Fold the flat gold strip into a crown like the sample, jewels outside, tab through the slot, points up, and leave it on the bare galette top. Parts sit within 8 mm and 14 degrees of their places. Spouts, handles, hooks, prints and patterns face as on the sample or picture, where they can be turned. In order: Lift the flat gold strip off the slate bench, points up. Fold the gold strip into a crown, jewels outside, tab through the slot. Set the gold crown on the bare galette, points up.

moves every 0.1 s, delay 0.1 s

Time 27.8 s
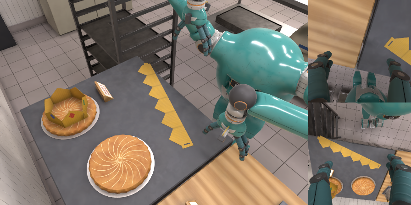C548 R532632437500600501576501435126t500425646i512574647m488574647e515603502 L558678356501600500424501565126t500575645i512426647m488426647e627637335

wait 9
Rt500501500i500499500m500499500 L500499500500501500500t500499500i500501500m500501500
Rt500509500i500491500m500491500 L501492497499506498500t500491500i500509500m500509500e499492503
Rt500512500i500488500m500488500 L502485494499512496500t500488500i500512500m500512500e498482507
Rt500511500i500489500m500489500 L504480491498519493500t500489500i500511500m500511500e497475511
Rt500508499i500490499m500490499 L505479488498525491500t500492500i500511500m500511500e495470515
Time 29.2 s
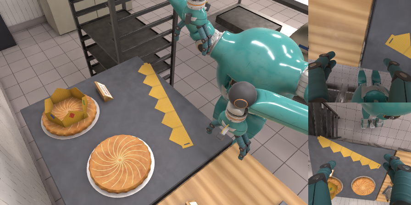C548 R532632437500600501576501435111t500435646i512564647m488564647e515603502 L559674354505600499433504574112t500565646i512436647m488436647e627633337

Rt500507500i500489500m500489500 L505482487497527490500t500493500i500511500m500511500e495471516
Rt500506500i500489500m500489500 L505485487497528491500t500494500i500511500m500511500e496474515
Rt500506500i500488500m500488500 L505488486497528491500t500494500i500511500m500511500e496482512
Rt500507499i500489496m500489496 L506489486497528490500t500494500i500511500m500511500e496485511
Rt500508500i500489492m500489492 L506492487497528490500t500493500i500511500m500511500e496490508
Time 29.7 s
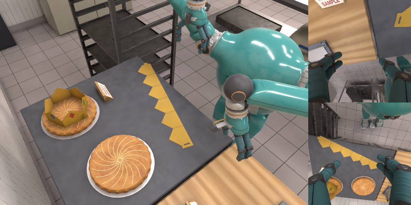C548 R532632437500600501576501435085t500445646i512547647m488547647e515603502 L562665346519597488479516596086t500555646i512452647m488452647e624620344

Rt500508500i500491490m500491490 L506492487497528491500t500492500i500511500m500511500e498495504
Rt500509497i500495493m500495493 L505495487497528491500t500491500i500512500m500512500e500494504
Rt500509493i500496494m500496494 L505495487497527490500t500491500i500511500m500511500e502491506
Rt500509490 L506495488498527490500t500491500i500505500m500505500e503494503
Rt500505493i500499498m500499498 L506496489498526491500t500491500i500504500m500504500e505497500
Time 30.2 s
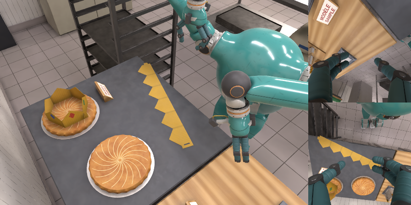C548 R532632437500600501576501435059t500459641i512535635m488535635e515603502 L565661339526592471532520592058t500543646i512468647m488468647e624615348

Rt500504494 L504498490498520494500t500489500
Rt500502499i500499500m500499500 L503499494499512496500t500497499i500505499m500505499
Rt500504502i500496499m500496499 L501499497499506498500t500488497i500512497m500512497
Rt500500499i500501500m500501500 L500500499t500496499i500503499m500503499
Ri500501500m500501500 L500500500500500500500t500488498i500506499m500506499
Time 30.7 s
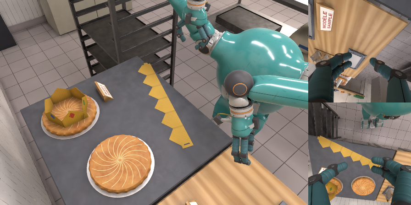C548 R532632437500600501576501435050t500465636i512532634m488532634e515603502 L567660335525589462557518580037t500530645i512476645m488476645e626615347

Rt500499497 Lt500501501i500494501m500494501
hold
Li500494501m500494501 B501504498
B503512494
B506520490
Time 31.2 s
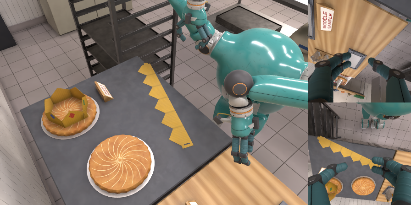C548 R532632437500600501576501435052t500465633i512534634m488534634e515603502 L567660335525589462558518580040t500529645i512472646m488472646e626615347

B508526486
Lt500501500 B509530484
B509531484
L500500501 B509529485
B507525488
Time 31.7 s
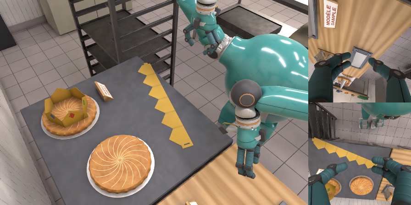C548 R539632428500600501572501431052t500465633i512534634m488534634e525603495 L569660324523589461562518577042t500530645i512471646m488471646e628615334

B505518491
B503510495
hold
hold
hold
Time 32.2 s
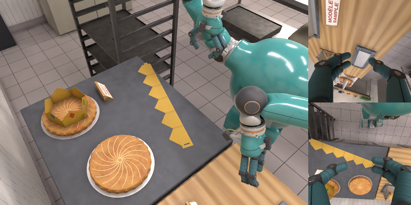C548 R542632424500600501570501429052t500465633i512534634m488534634e530603490 L569660320522589461563517575042t500530645i512471646m488471646e629615327

hold
hold
hold
hold
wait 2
R500500499499499499500
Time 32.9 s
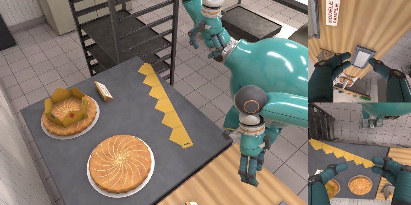C548 R542632424500600501571501429052t500465633i512534634m488534634e530603490 L569660320522589461563518575042t500530645i512471646m488471646e629615327

R500500498497498498500
R499500497495498497500e500502508
R499500497493497496500
R499499496491495495500e500503512
R498498494489494494500e501504514
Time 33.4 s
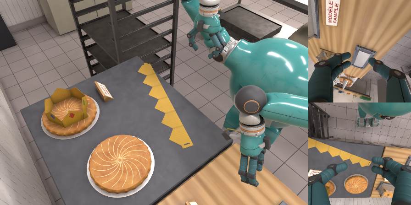C548 R542632422505600493573491433052t500465633i512534634m488534634e530604493 L569660320522589461563518575042t500530645i512471646m488471646e629614327

R497496492487494494500e500505515
R496495491486493493500e498508516
R495494490483493493500e497509518
R494492489481493493500e496512519
R493490488478492494500e495514519
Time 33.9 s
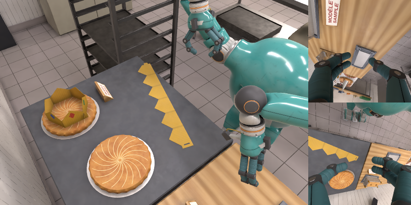C548 R541629417520592468578465448052t500465633i512534634m488534634e529608501 L569660320522589461563518575042t500530645i512471646m488471646e629615327

R491488487476492494500e494516519
R489484486474492494500e493517519
R487481486473493495500e491519517
R484480486471495496500e490522516
R480478486470496496500e489524514
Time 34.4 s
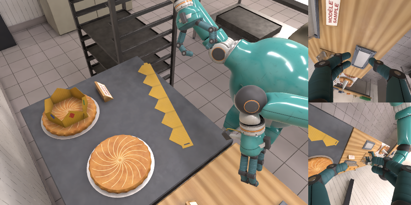C548 R536620408536566434578440483052t500465633i512534634m488534634e526616511 L569660320522589461563518575042t500530645i512471646m488471646e629614327

R477477485469498497500e487525511
R474477485469500498500e486525508
R472478485470502498500e484526504
R469480484471505498500e483526500
R467484482473507499500e483524497
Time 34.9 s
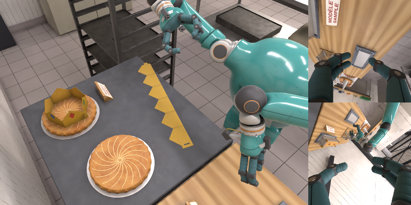C548 R523607399540518410575437520052t500465633i512534634m488534634e519629516 L569660320522589461563518575042t500530645i512471646m488471646e629615327

R466488480476509499500e483523493
R465493478479511499500e483521489
R466499475483513499500e483519486
R469503472486514499500e483516482
R472512469490515499500e484514480
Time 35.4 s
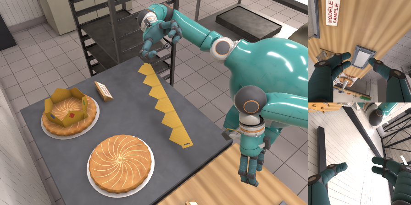C548 R505602387522480404579446529052t500465633i512534634m488534634e509641511 L569660320522589461563518575042t500530645i512471646m488471646e629615327

R476517467495516501500e485510477
R481522465499516502500e487506476
R486526464502515503500e488504475
R491531464506514504500e489502473
R496532466509513506500
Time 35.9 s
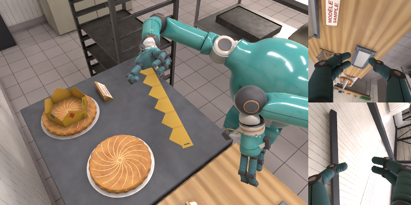C548 R494613368496476403586450509052t500465633i512534634m488534634e501647499 L569660320522589461563517575042t500530645i512471646m488471646e629615327

R500534469511512508500
R503535472513511509500
R505535475514510509500
R506534479515509510500
R506533483516508511500
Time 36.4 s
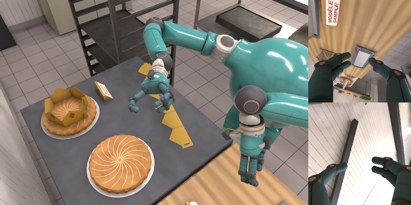C548 R494632353478495402592466481052t500465633i512534634m488534634e497644485 L569660320522589461563518575042t500530645i512471646m488471646e629614327

R506530487515507511500e501487481
R505527490514506510500
R504523494514505510500
R504521496513505510500
R503518498511504509500e502491489
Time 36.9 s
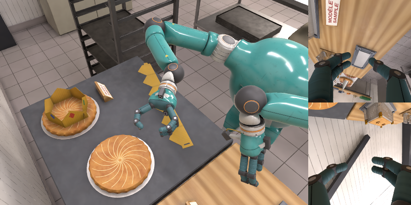C548 R497647347466515407593493465052t500465633i512534634m488534634e498639475 L569660320522589461563518575042t500530645i512471646m488471646e629615327

R503514499509503507500e503490491
R502511500507502505500e502493494
R501509500506502504500e502494494
R500505500504501503500
hold
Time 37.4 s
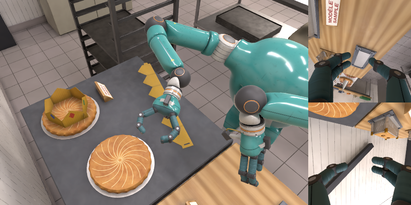C548 R497654347459524412591509460052t500465633i512534634m488534634e499635470 L569660320522589461563518575042t500530645i512471646m488471646e629615327

hold
R501502511505498499500
R502506523511496499500
R503509537516493498500
R504511547520491497500
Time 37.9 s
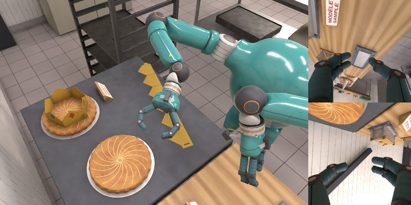C548 R498657354463534414593514466052t500465633i512534634m488534634e500633475 L569660320522589461563517575042t500530645i512471646m488471646e629615327

R505513551522490497500
R506515551523490497500
R506516551524490497500
R506516550524490497500
R506518550524489497500
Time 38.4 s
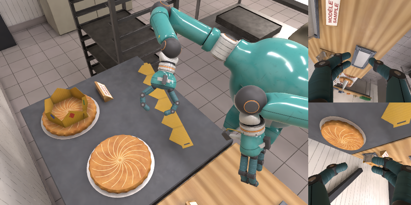C548 R501666384481571432598518492052t500465633i512534634m488534634e506632498 L569660320522589461563517575042t500530645i512471646m488471646e629615327

R505519550523489497500
R505521549523490497500
R505523548523491497500
R504525548523491498500
R504527546523491498500
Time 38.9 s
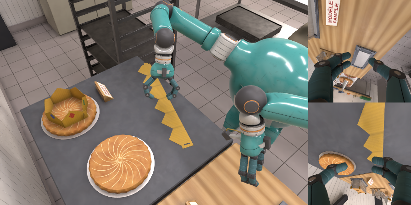C548 R504677409494592461598513515052t500465633i512534634m488534634e508635505 L569660320522589461563517575042t500530645i512471646m488471646e629615327

R504530544522491498500
R504533542520492498500
R503535536517493498500
R502535528514495498500
R502527517509497499500
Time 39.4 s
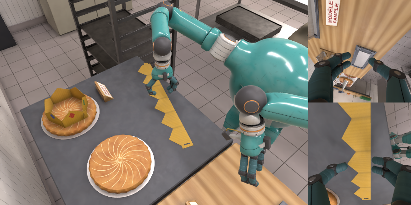C548 R506694432501600494595501532052t500465633i512534634m488534634e509638510 L569660320522589461563518575042t500530645i512471646m488471646e629615327

R501518509504498500500
R500509503
hold
hold
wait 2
R501503498501500500500
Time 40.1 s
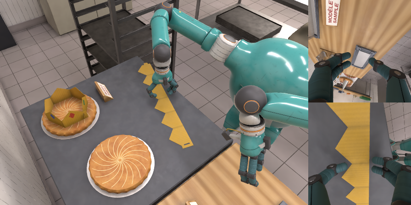C548 R507701435501600500594499534052t500465633i512534634m488534634e509640510 L569660320522589461563518575042t500530645i512471646m488471646e629615327

R501507497
R501510497
R501510497
R501508498
R501505499
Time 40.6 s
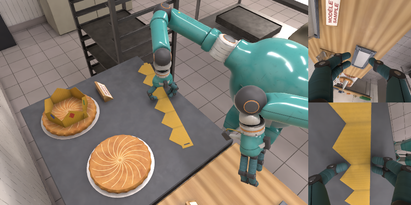C548 R507704434501600501594498534052t500465633i512534634m488534634e508639508 L569660320522589461563518575042t500530645i512471646m488471646e629615327

R501504500
Ri500501500
hold
Rm500501501
Rt500504498i500496497m500496497
Rt500505498i500495497
R501503500500500500500m500496498
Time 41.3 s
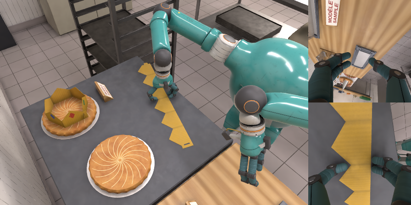C548 R507705434501600501594499534051t500465632i512533633m488533633e507640508 L569660320522589461563518575042t500530645i512471646m488471646e629615327

Ri500496499m500496499
Ri500496500m500495500
Rt500497502i500499500m500499500
Rt500500501i500499499m500499499
Rt500502500i500498499m500498499
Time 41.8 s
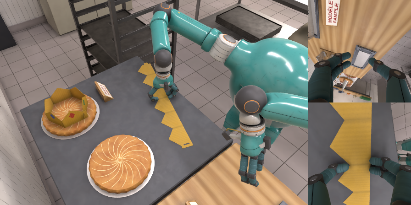C548 R508705434501600501594499534043t500468630i512528631m488528631e507640508 L569660320522589461563518575042t500530645i512471646m488471646e629615327

R499501500
Rt500504498i500495499m500495499
hold
hold
R500496500e500497501 L500495500e499502497
R500488500e500492501 L500487501e498501495
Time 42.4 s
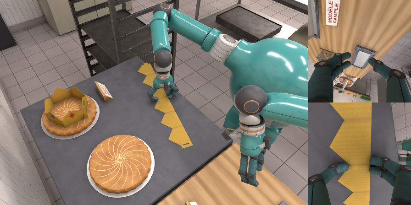C548 R507706434501600501594499534043t500468630i512528631m488528631e507640508 L569660320522589461563518575042t500530645i512471646m488471646e629615327

R499480500500500501500e501485502 L501479501499500501500e499493497
R500474500e501483502 L501473501e500485501
R500473500499500501500e501482502 L501473500e500481503
R500476501e502480502 L501476500e501479504
R500478500e502479501 L500478500e502478505
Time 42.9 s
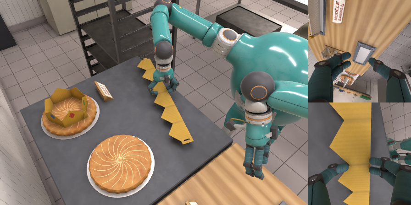C548 R507694434500600500594500534043t500468630i512528631m488528631e508632509 L570648320521589460563519575042t500530645i512471646m488471646e628609327

R500479500e501480500 L500480501e502480505
R500478500e502481501 L500478501499500501500e502481505
R500481500e502483501 L500480501e502483505
R500483500e501486501 L500483500e501485505
R500482500e501486501 L500483500e501484507
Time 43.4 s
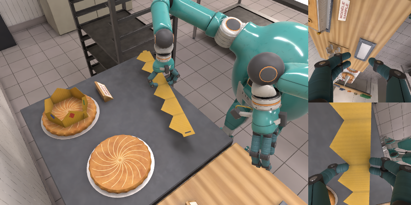C548 R507682434500600500594500534043t500468630i512528631m488528631e509622509 L570636321521589459563520575042t500530645i512471646m488471646e629599330

R500484500e501487501 L500485500e500484507
R500489500e501493499 L499490498501500499500e499490508
R500496500501500499500e500498498 L498497498502500499500e499492509
R499503500e499504498 L497504498501500499500e498498505
R500505500501500499500 L498508498
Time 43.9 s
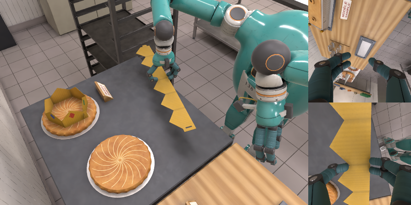C548 R507675434500600500594500534043t500468630i512528631m488528631e510617509 L570629320521589460563519575042t500530645i512471646m488471646e629591334

hold
hold
hold
L501499501500500500500
L500499500
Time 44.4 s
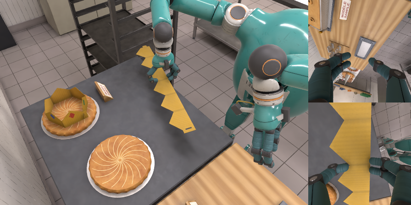C548 R507676434501600501594499534043t500468630i512528631m488528631e509618508 L569631320522589460563518575042t500530645i512471646m488471646e629592334

hold
hold
hold
hold
R501496494498499503500
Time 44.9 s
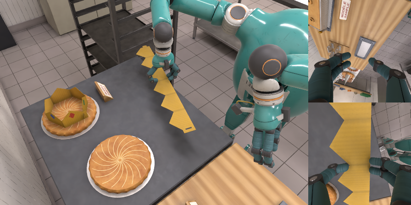C548 R507676434501600501594499534043t500468630i512528631m488528631e509618508 L569631320522589460563518575042t500530645i512471646m488471646e629592334

R502492485495498507500
R505486473492497512500
R507482463489496517500
R507480456486495520500
R507480454485494520500
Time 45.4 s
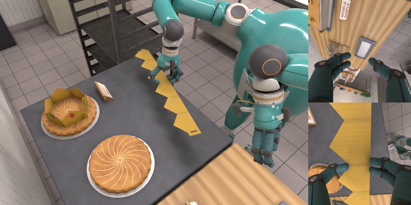C548 R509671423484598489591519538043t500468630i512528631m488528631e507618503 L569631320522589460563518575042t500530645i512471646m488471646e629592334

R507481455485494520500
R507483456485494521500
R507486457486495522500
R507487457485495522500
R506489457485494521500
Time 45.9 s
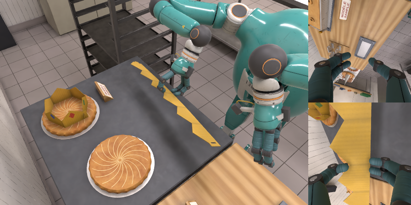C548 R512661398452578461571561535043t500468630i512528631m488528631e503622486 L569631320522589460563518575042t500530645i512471646m488471646e629592334

R506490457485494521500
R506491458485495521500
R505492459485495521500
R505494459485494522500
R505496459485494522500
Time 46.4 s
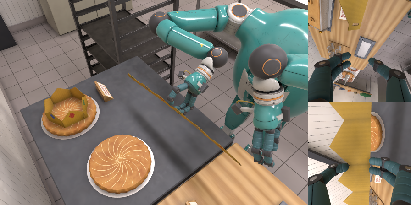C548 R515655374434542438539590520043t500468630i512528631m488528631e503630466 L569631320522589460563518575042t500530645i512471646m488471646e629592334

R505497460485494522500
R505497461486495521500
R505498465487495519500
R504498470488495516500
R503499479491496512500e507507486
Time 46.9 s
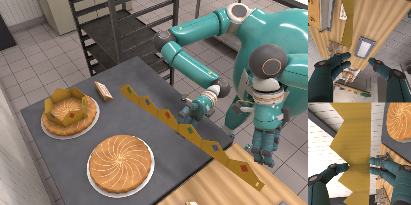C548 R518653352433498426501600496043t500468630i512528631m488528631e508641451 L569631320522589460563518575042t500530645i512471646m488471646e629592334

R502499487495498508500
hold
hold
hold
hold
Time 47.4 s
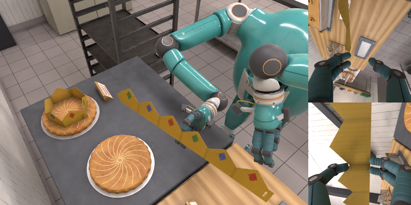C548 R519652346437483424489598487043t500468630i512528631m488528631e510643447 L569631320522589460563518575042t500530645i512471646m488471646e629592334

hold
L495501495t500496500i500504500m500504500e497497504
L490503490500501500500e493493508
L486508487t500496500i500504500m500504500e490495509
L485515486499501499500t500496500i500504500m500504500e490502507
R500499499 L487519488499501500500t500496500i500504500m500504500e490503505
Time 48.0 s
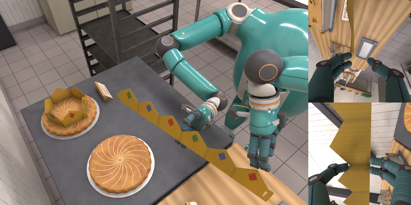C548 R519652346437483424489599487043t500468630i512528631m488528631e510643447 L566633316522589460564517575035t500527645i512475646m488475646e626591336

L491523490t500496500i500504500m500504500e494503503
L494523493500501500500t500496500i500504500m500504500
L496521495t500496500i500504500m500504500
L497518497t500496500i500504500m500504500
L498510498t500496500i500504500m500504500
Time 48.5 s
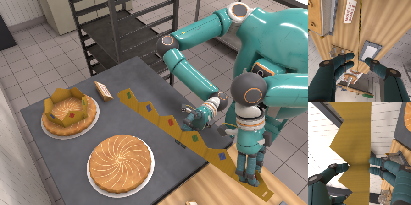C548 R519652346437483424489599487043t500468630i512528631m488528631e511643447 L561644311522589459565517574023t500521645i512480646m488480646e622594338

Lt500496500i500504500m500504500
L500501500t500496500i500504500m500504500
Lt500496500i500504500m500504500
Lt500496500i500504500m500504500
Lt500496500i500504500m500504500
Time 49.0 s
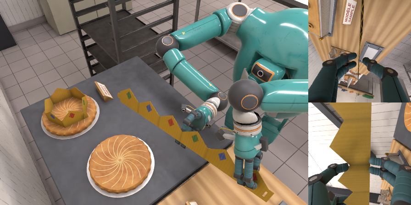C548 R519652346437483424489599487043t500468630i512528631m488528631e510643447 L560647311522589459565518574012t500515645i512486646m488486646e622595337

Lt500496500i500504500m500504500
Lt500496500i500504500m500504500
Lt500496500i500504500m500504500
Lt500496500i500505500m500505500
Lt500496500i500505500m500505500
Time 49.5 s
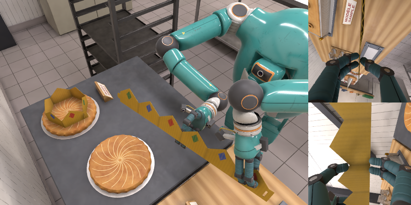C548 R519652346437483424489599487043t500468630i512528631m488528631e510643447 L560647311522589459565518574001t500509645i512491646m488491646e622595337

Lt500498499i500502499m500502499
Lt500493496i500505497m500504497
Rt500504498i500497499m500497499 Lt500488493i500508495m500508495
Rt500501500i500499500m500499500
Rt500499501i500501500m500501500 Li500509496m500509496
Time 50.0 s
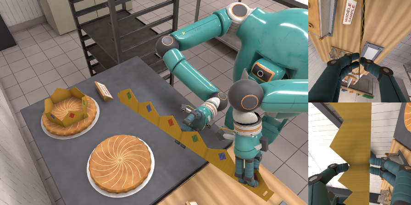C548 R519652346437483424489599487043t500468630i512528631m488528631e510643447 L560647311522589459565518574000t500507645i512493646m488493646e622595337

Rt500498503i500502500m500503500 Lt500489495
Rt500496506i500504500m500504500
Rt500499502i500505502m500505502
Ri500505503m500505503
Rt500500499
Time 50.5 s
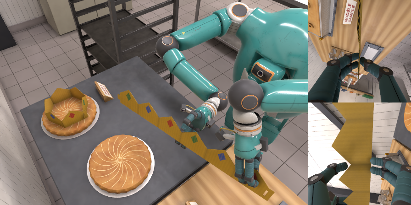C548 R519652346437483424489599487049t500465634i512531631m488531631e510643447 L560647311522589459565518574000t500507645i512493646m488493646e622595337

R501500501t500499499
R506501509
R511501519503501498500
R511496531509503493500
R508490540516505489500
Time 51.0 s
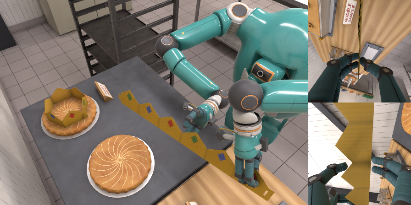C548 R522652350437485424490599489052t500465633i512534634m488535634e510643448 L560647311522589459565518574000t500507645i512493646m488493646e622595337

R501485540520506487500
R494483534522506487500
R488481529523507486500
R485481525523507485500
R484482523522507485500
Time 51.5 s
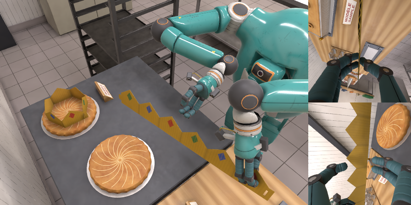C548 R520646369430526433512596525053t500465633i512534634m488535634e505628458 L560647311522589459565518574000t500507645i512493646m488493646e622595337

R482483522522507485500
R479485520522506485500
R476487518522506485500e503475507
R473489516523507486500e505471504
R472490514522506486500e508469500
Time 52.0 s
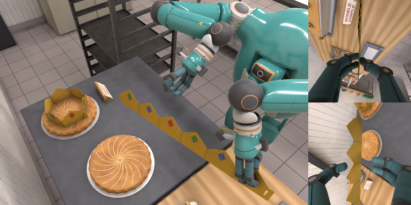C548 R509638381436566462540572557053t500465633i512534634m488535634e506613465 L560647311522589459565518574000t500507645i512493646m488493646e622595337

R469491513522506486500e509471496
R467494513522506486500e510475490
R466496510521506486500e512478483
R467495508518506488500e513481478
R475498506514504492500e511488479
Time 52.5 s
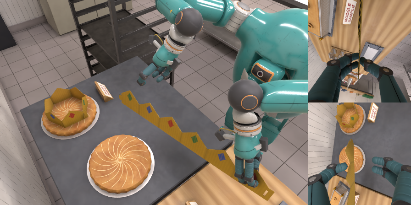C548 R492634389454589501561530573053t500465633i512534634m488535634e511599461 L560647311522589459565518574000t500507645i512493646m488493646e622595337

R484499504509503495500e507495485
R492498502e504497492
hold
hold
R500502500500500500500
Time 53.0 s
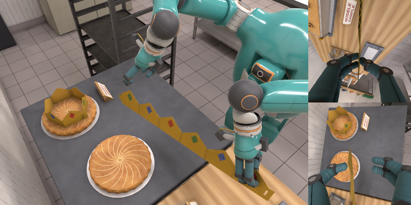C548 R485633391463591517567514573053t500465633i512534634m488535634e514595454 L560646311522589459565518574000t500507645i512493646m488493646e622595337

R499501499t500504497i500496497m500496497
R495502494500499501500t500506497i500495497m500495497e502499495
R491505489500498501500m500495497e505496491
R489513487500497501500t500502499i500496499m500496499e503501488
R489520487500498502500i500495500m500495500e501507490
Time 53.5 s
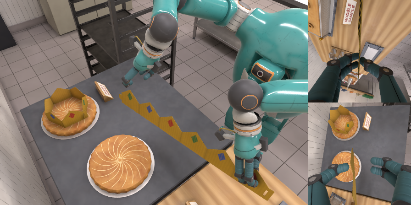C548 R483635389462591517566514574044t500470630i512530631m488530631e515595452 L560647311522589459565518574000t500507645i512493646m488493646e622595337

R490525489t500502500i500495500m500495500e499511491
R492528491500499501500t500507500i500495500m500495500
R495528493t500505500i500495500m500495500
R497524495t500504500i500495500m500495500
R498517497t500502500i500495500m500495500
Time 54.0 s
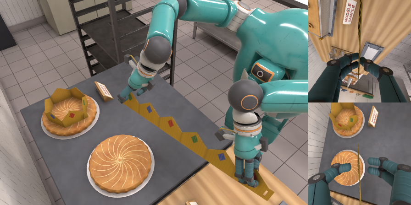C548 R478648383460590516564515576032t500475630i512524631m488524631e515601447 L560647311522589459565518574000t500507645i512493646m488493646e622595337

R499510499t500502500i500495500m500495500
R500505500t500503500i500495500m500495500
R500502500t500504500i500495500m500495500
Rt500504500i500495500m500495500
Rt500504500i500495500m500495500
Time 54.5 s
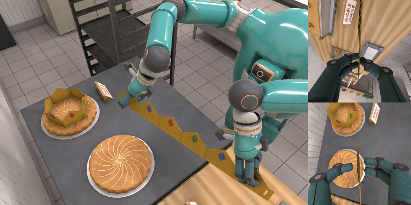C548 R477653382460590516564515576021t500478630i512517631m488517631e514603447 L560647311522589459565518574000t500507645i512493646m488493646e622595337

Rt500504500i500495500m500495500 Li500510496m500508497
Rt500504500i500495500m500495500
Rt500505500i500495500m500495500
Rt500505500i500495500m500495500
Rt500505500i500495500m500495500
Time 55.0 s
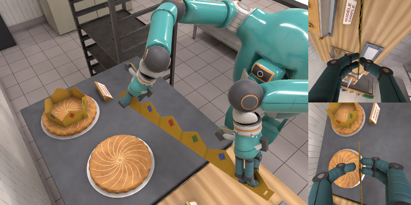C548 R477653382460590516564515576008t500484630i512509631m488509631e514603447 L560647311522589459565518574000t500507645i512493646m488493646e622595337

Rt500505500m500496500
Rt500505500
Rt500500499i500499499m500499499
Rt500502497i500497498m500497498
Rt500505495i500494496m500494496
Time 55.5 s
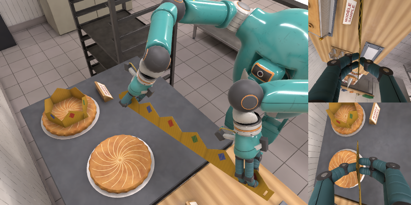C548 R477653382460590516564515576000t500489630i512505631m488505631e514603447 L560647311522589459565518574000t500507645i512493646m488493646e622595337

R499500498t500507495i500494496m500494496 L502500503
R496497491500504500500i500495497 L512503516500498501500
R494494483499509499500t500507496 L523506531501496501500
R499492479499513499500i500495498 L530507539502494502500
R506493481499516500500 L531507538502491502500e520491493
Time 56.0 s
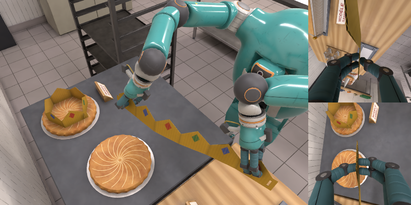C548 R476651378462591518570515569000t500490629i512504630m488504630e517604441 L567648320522589460562518576000t500507645i512493646m488493646e626593335

R518496492499517500500 L526504522502488501500e516493495
R528498506498516500500 L517500501502487501500e512498495
R536502515498515500500 L506496481503485502500e505502496
R542502517498513499500e491485524 L497493470503483502500
R546506516498512498500e495483520 L493495468502482502500e490503503
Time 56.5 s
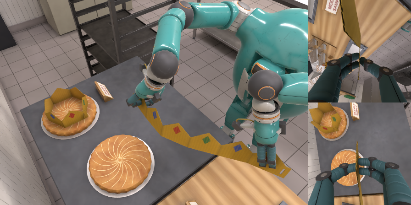C548 R489650379469592526587517546000t500490629i512504630m488504630e520603436 L576648322527591470542517589000t500507645i512493646m488493646e634591332

R547505514498513498500e499481515 L492495472502482502500e486500508
R548505514498513498500e501484511 L493493479501482502500
R548505515498513498500 L494494486501483502500
R547505515498514498500 L496495493502483502500
R546504514499515497500 L499497501502483502500
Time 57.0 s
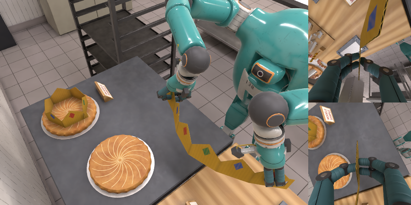C548 R515653387477593528596516523000t500490629i512504630m488504630e519595445 L573646311532593483509515599000t500507645i512493646m488493646e628593334

R545503512499514497500e502494502 L505498512501484502500
R544502511498514497500e503492502 L510499520501485502500
R537500505498515497500 L510500524502485502500
R528499499499515497500 L507501526502486502500
R519499493499515497500 L506502527502487502500
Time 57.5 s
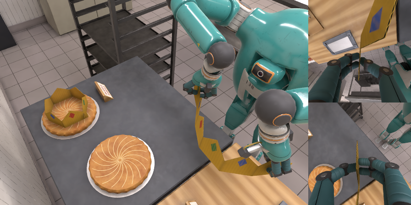C548 R539654392491595530599512493000t500490629i512504630m488504630e520592445 L576645322531595496477511597000t500507645i512493646m488493646e632591333

R512499490498515498500 L507503527502488502500
R505497486498515498500 L508503527502489501500
R501496483499515498500 L507503528502491501500e511494499
R497496481499515498500 L506505529502492502500e509493500
R495497480498515498500 L506505530502492502500
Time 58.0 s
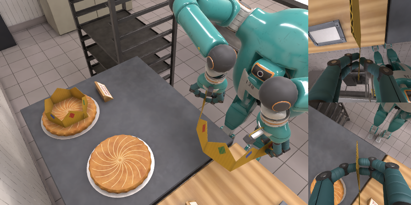C548 R543653385501596529594508468000t500490629i512504630m488504630e522593442 L579647335528596504460508591000t500507645i512493646m488493646e637589331

R495497478498514498500t500506497i500494497 L504505529502492501500
R494497477499514499500 L502505529502492501500
R494496476499514499500 L500504529502491501500
R495496476498515499500 L499504529502491502500
R497497478498515499500e509502487 L497504525502491502500
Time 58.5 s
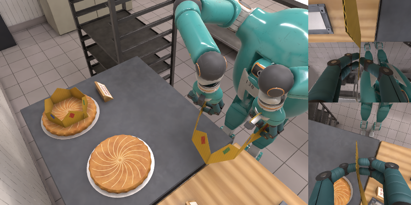C548 R540651373512596524582505443000t500490629i512503630m488504630e525595434 L581649351525596511446505584000t500507645i512493646m488493646e639587332

R497499483498515498500e506501491 L495503519502490501500
R497500489498514498500 L493502513502489501500
R497499494498514499500 L492500507502488502500
R496500499498514499500 L493500501502488502500
R493501504498514498500 L495500496503487502500
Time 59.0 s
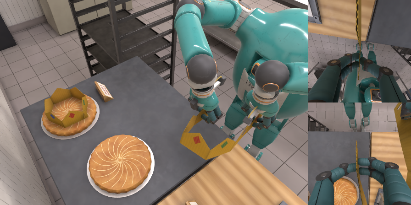C548 R539650366520597517564500423000t500490629i512503630m488504630e527596431 L577651360519597518430500571000t500507645i512493646m488493646e638587332

R490502508498514498500 L497500491502485502500
R488502511498514498500 L499500487502484502500
R487501515498515498500 L502500483502483502500
R486501518498516498500 L503500480502483502500
R488502519498516498500 L501499479502483502500
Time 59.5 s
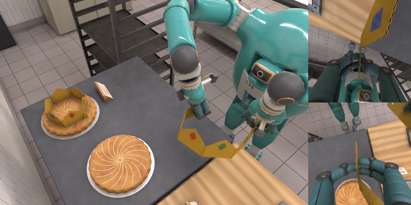C548 R533651371526596507540495409000t500490629i512503630m488504630e520596441 L576651353509596526412495548000t500507645i512493646m488493646e644588329

R491503517498515498500 L497498480502482502500
R496503512498515498500 L492498485502482502500
R500503506498515498500 L489499490502483502500
R503502500499515498500 L485500496502483502500
R506502495499515498500 L482500502502484502500
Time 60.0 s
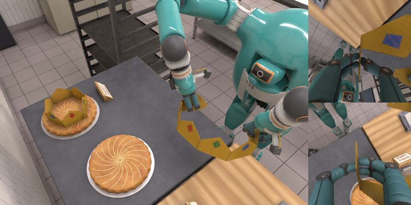C548 R530653377530595494512490401000t500490629i512503630m488504630e514596455 L573650345496595531402490517000t500507645i512493646m488493646e649590327

R509502491498514498500 L481500507502484502500
R511501488498513498500 L481500510502485502500
R512501485498513498500e504495496 L480500512502486502500e491494506
R513502484498512498500 L481501513501488502500
R511501488499508499500 L485500511501491501500
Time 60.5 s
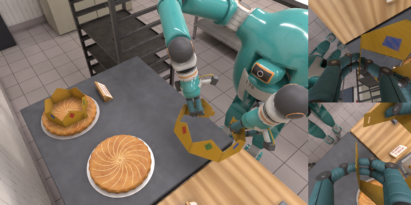C548 R536654371531594483486487402000t500490629i512503630m488504630e514595456 L562650350484594531402487488000t500507645i512493646m488493646e646588328

R507501492500505499500 L491501507501495501500
L495500504
L499500501500499500500
R500499500499500500500
L500500500
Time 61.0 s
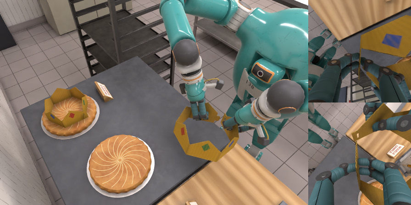C548 R538654368530593481480487403000t500490629i512503630m488504630e515594454 L558650353481593531403486481000t500507645i512493646m488493646e643587330

R500500500
hold
R501500501500502500500
R502500501500504500500
R502500502499505500500
R502501502499506499500i500494496m500495498
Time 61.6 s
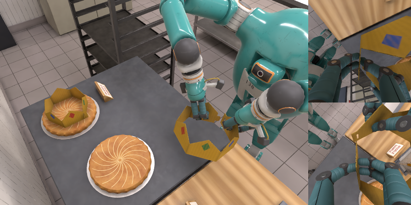C548 R539654368530593479477486404000t500490629i512503630m488504630e515594455 L558650353481593531403486481000t500507645i512493646m488493646e643587330

R503501501499506499500
R504501500499506499500
R505500500500505499500
R505500500
R503500500500501500500
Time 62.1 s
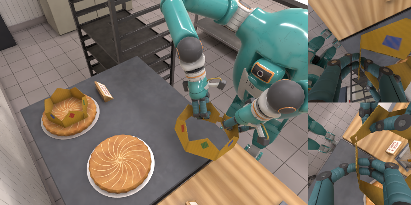C548 R541654369529592475466485407000t500490629i512503630m488504630e515593457 L558650353481593531403486481000t500507645i512493646m488493646e643587330

hold
hold
R501500499
R502500499
R504500498
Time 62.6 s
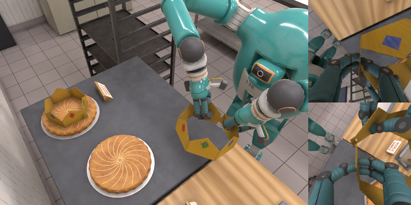C548 R542654368528592475466485407000t500490629i512503630m488504630e515592457 L558650353481593531403486481000t500507645i512493646m488493646e643587330

R506500498
R507501498
R506501498
R506500498
R505500498e502497498
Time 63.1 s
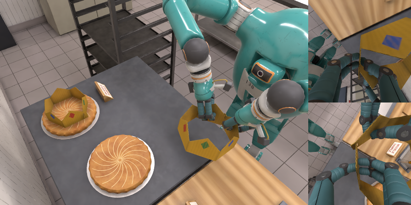C548 R545655367528592475466485407000t500490629i512503630m488504630e515592456 L558650353481593531403486481000t500507645i512493646m488493646e643587330

Re502496500
hold
hold
hold
Lt500491496i500507497m500506498
Lt500497499i500502499m500502499
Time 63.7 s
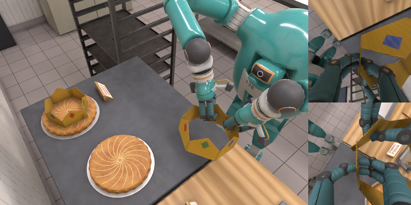C548 R546655367528592475466485407000t500490629i512503630m488504630e516591455 L558650353481593531403486481000t500507645i512493646m488493646e643588330

Lt500501500i500499500m500499500
Lt500502500i500498500m500498500
Lt500503500i500497500m500497500
Lt500504500i500496500m500496500
Lt500509500i500491500m500491500
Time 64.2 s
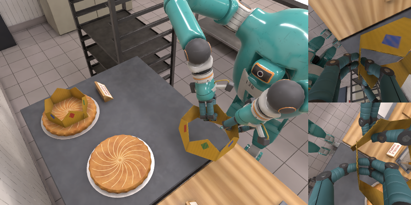C548 R546655367528592475466485407000t500490629i512503630m488504630e516591455 L558650353481593531403486481002t500510645i512490646m488490646e643588330

Lt500508500m500493500
Lt500506500
hold
L501498499m500499500
L504489496
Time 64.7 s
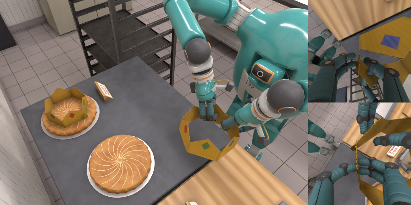C548 R546655367528592475466485407000t500490629i512503630m488504630e516591455 L558650353481593531403486481019t500518645i512482646m488483646e643588330

L509477491
L519469487
R500500500500501500500 L527467484
R495503499500504499500 L531472484e530490499
R486507498500508499500 L529480487
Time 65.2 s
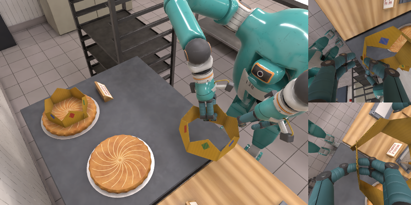C548 R545655367528592474465485408000t500490629i512503630m488504630e516591455 L567636346480593531403486481019t500519645i512482646m488482646e651584329

R473513496501515498500 L522488491
R461518495502521496500 L514493495
R452521493502525496500 L506497497
R448521493501526496500e495510501
R447521493501525496500
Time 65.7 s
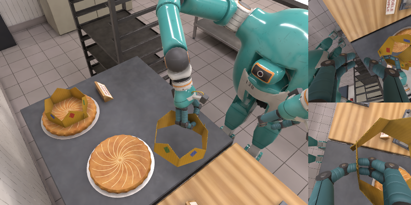C548 R527663364523592468434490425000t500490629i512503630m488504630e513596457 L576632343481593531403486481019t500519645i512482646m488482646e661583329

R447520492501524496500
R447520491500523496500
R447520491500522497500
R449523490500524497500e500518485
R455526488499525498500e502517482
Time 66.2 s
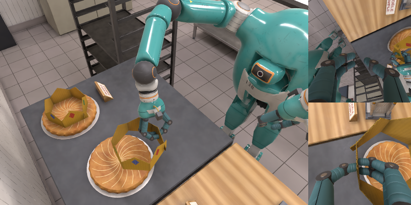C548 R498674359515591460408497461000t500490629i512503630m488504630e511605453 L576632343481593531403486481019t500519645i512482646m488482646e661583329

R466526488499523499500
R478525490500519499500
R488518492500514500500
R495511495500508501500
R498505498500504501500
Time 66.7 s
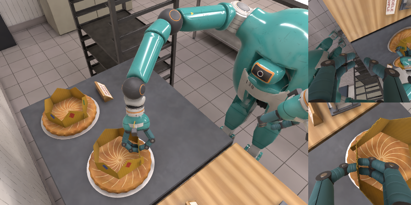C548 R484686353502590457400500495000t500490629i512503630m488504630e512613445 L576632343481593531403486481019t500519645i512482646m488482646e661583329

hold
Rt500506497m500494496
hold
hold
R501503497
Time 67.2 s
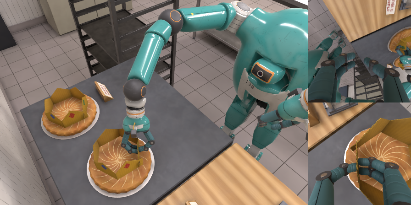C548 R483687353501590457400499497000t500490629i512503630m488504630e512614444 L576632343481593531403486481019t500519645i512482646m488482646e661582329

R502507495501501501500
R503510495502502501500
R502509496
R501508498
R500505499
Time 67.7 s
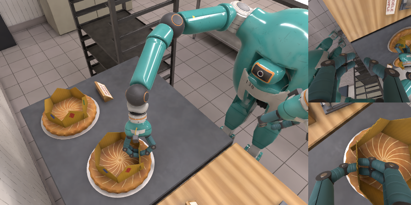C548 R484691351499591458400498499000t500490629i512503630m488504630e514615441 L576632343481593531403486481019t500519645i512482646m488482646e661582329

R500502500
hold
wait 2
R500501500t500503499i500497498m500497499 Lt500509500i500491500m500491500
Rt500500501i500499500m500499500 Lt500513500i500487500m500487500
Rt500498500i500502500m500501500 Li500489500
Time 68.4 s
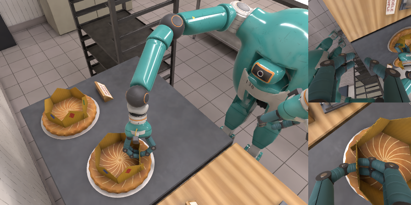C548 R484692351499591458400498499000t500489629i512503630m488504630e514616441 L576632343481593531403486481027t500523645i512478647m488479647e661582329

Rt500497500i500503500m500503500
R500500500t500496499i500504499m500504499 L500500500
R500498500t500492500i500511500m500511500
R500491503t500485501i500518500m500518500
R501485506t500485501i500518501m500518501
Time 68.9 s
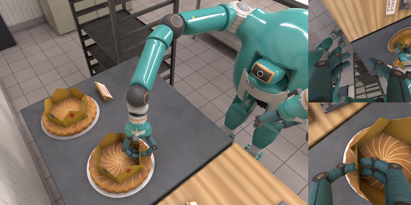C548 R484691351499591458400498499011t500483629i512511630m488511630e514616441 L576632343481593531403486481045t500531645i512470647m488470647e661583329

R503475511t500491501i500514501m500514501e499476513
R507467516t500496500m500508500
R510461518i500504500
R513461519
R514463518
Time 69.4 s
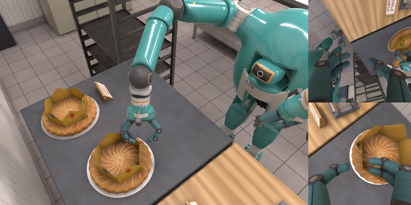C548 R488675359499591458400498499040t500470630i512527631m488528631e513604450 L576632343481593531403486481045t500531645i512470647m488470647e661583329

R514468516t500500499
R511476512e504481513
R507485508
R503493503
hold
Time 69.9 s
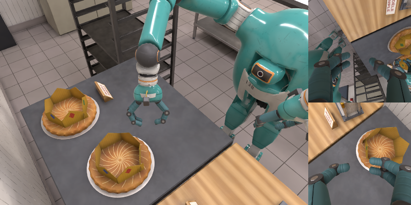C548 R493662366499591458400498499040t500470629i512528631m488528630e514592460 L576632343481593531403486481045t500531645i512470647m488470647e661583329

hold
hold
hold
hold
hold
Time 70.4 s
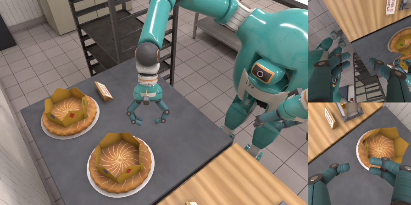C548 R493662365499591458400498499040t500470629i512528631m488528630e514592460 L576632343481593531403486481045t500531645i512470647m488470647e661583329

hold
hold
hold
hold
hold
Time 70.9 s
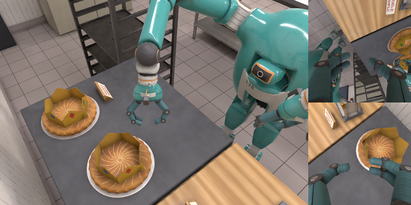C548 R493662365499591458400498499040t500470629i512528631m488528630e514592460 L576632343481593531403486481045t500531645i512470647m488470647e661583329

done
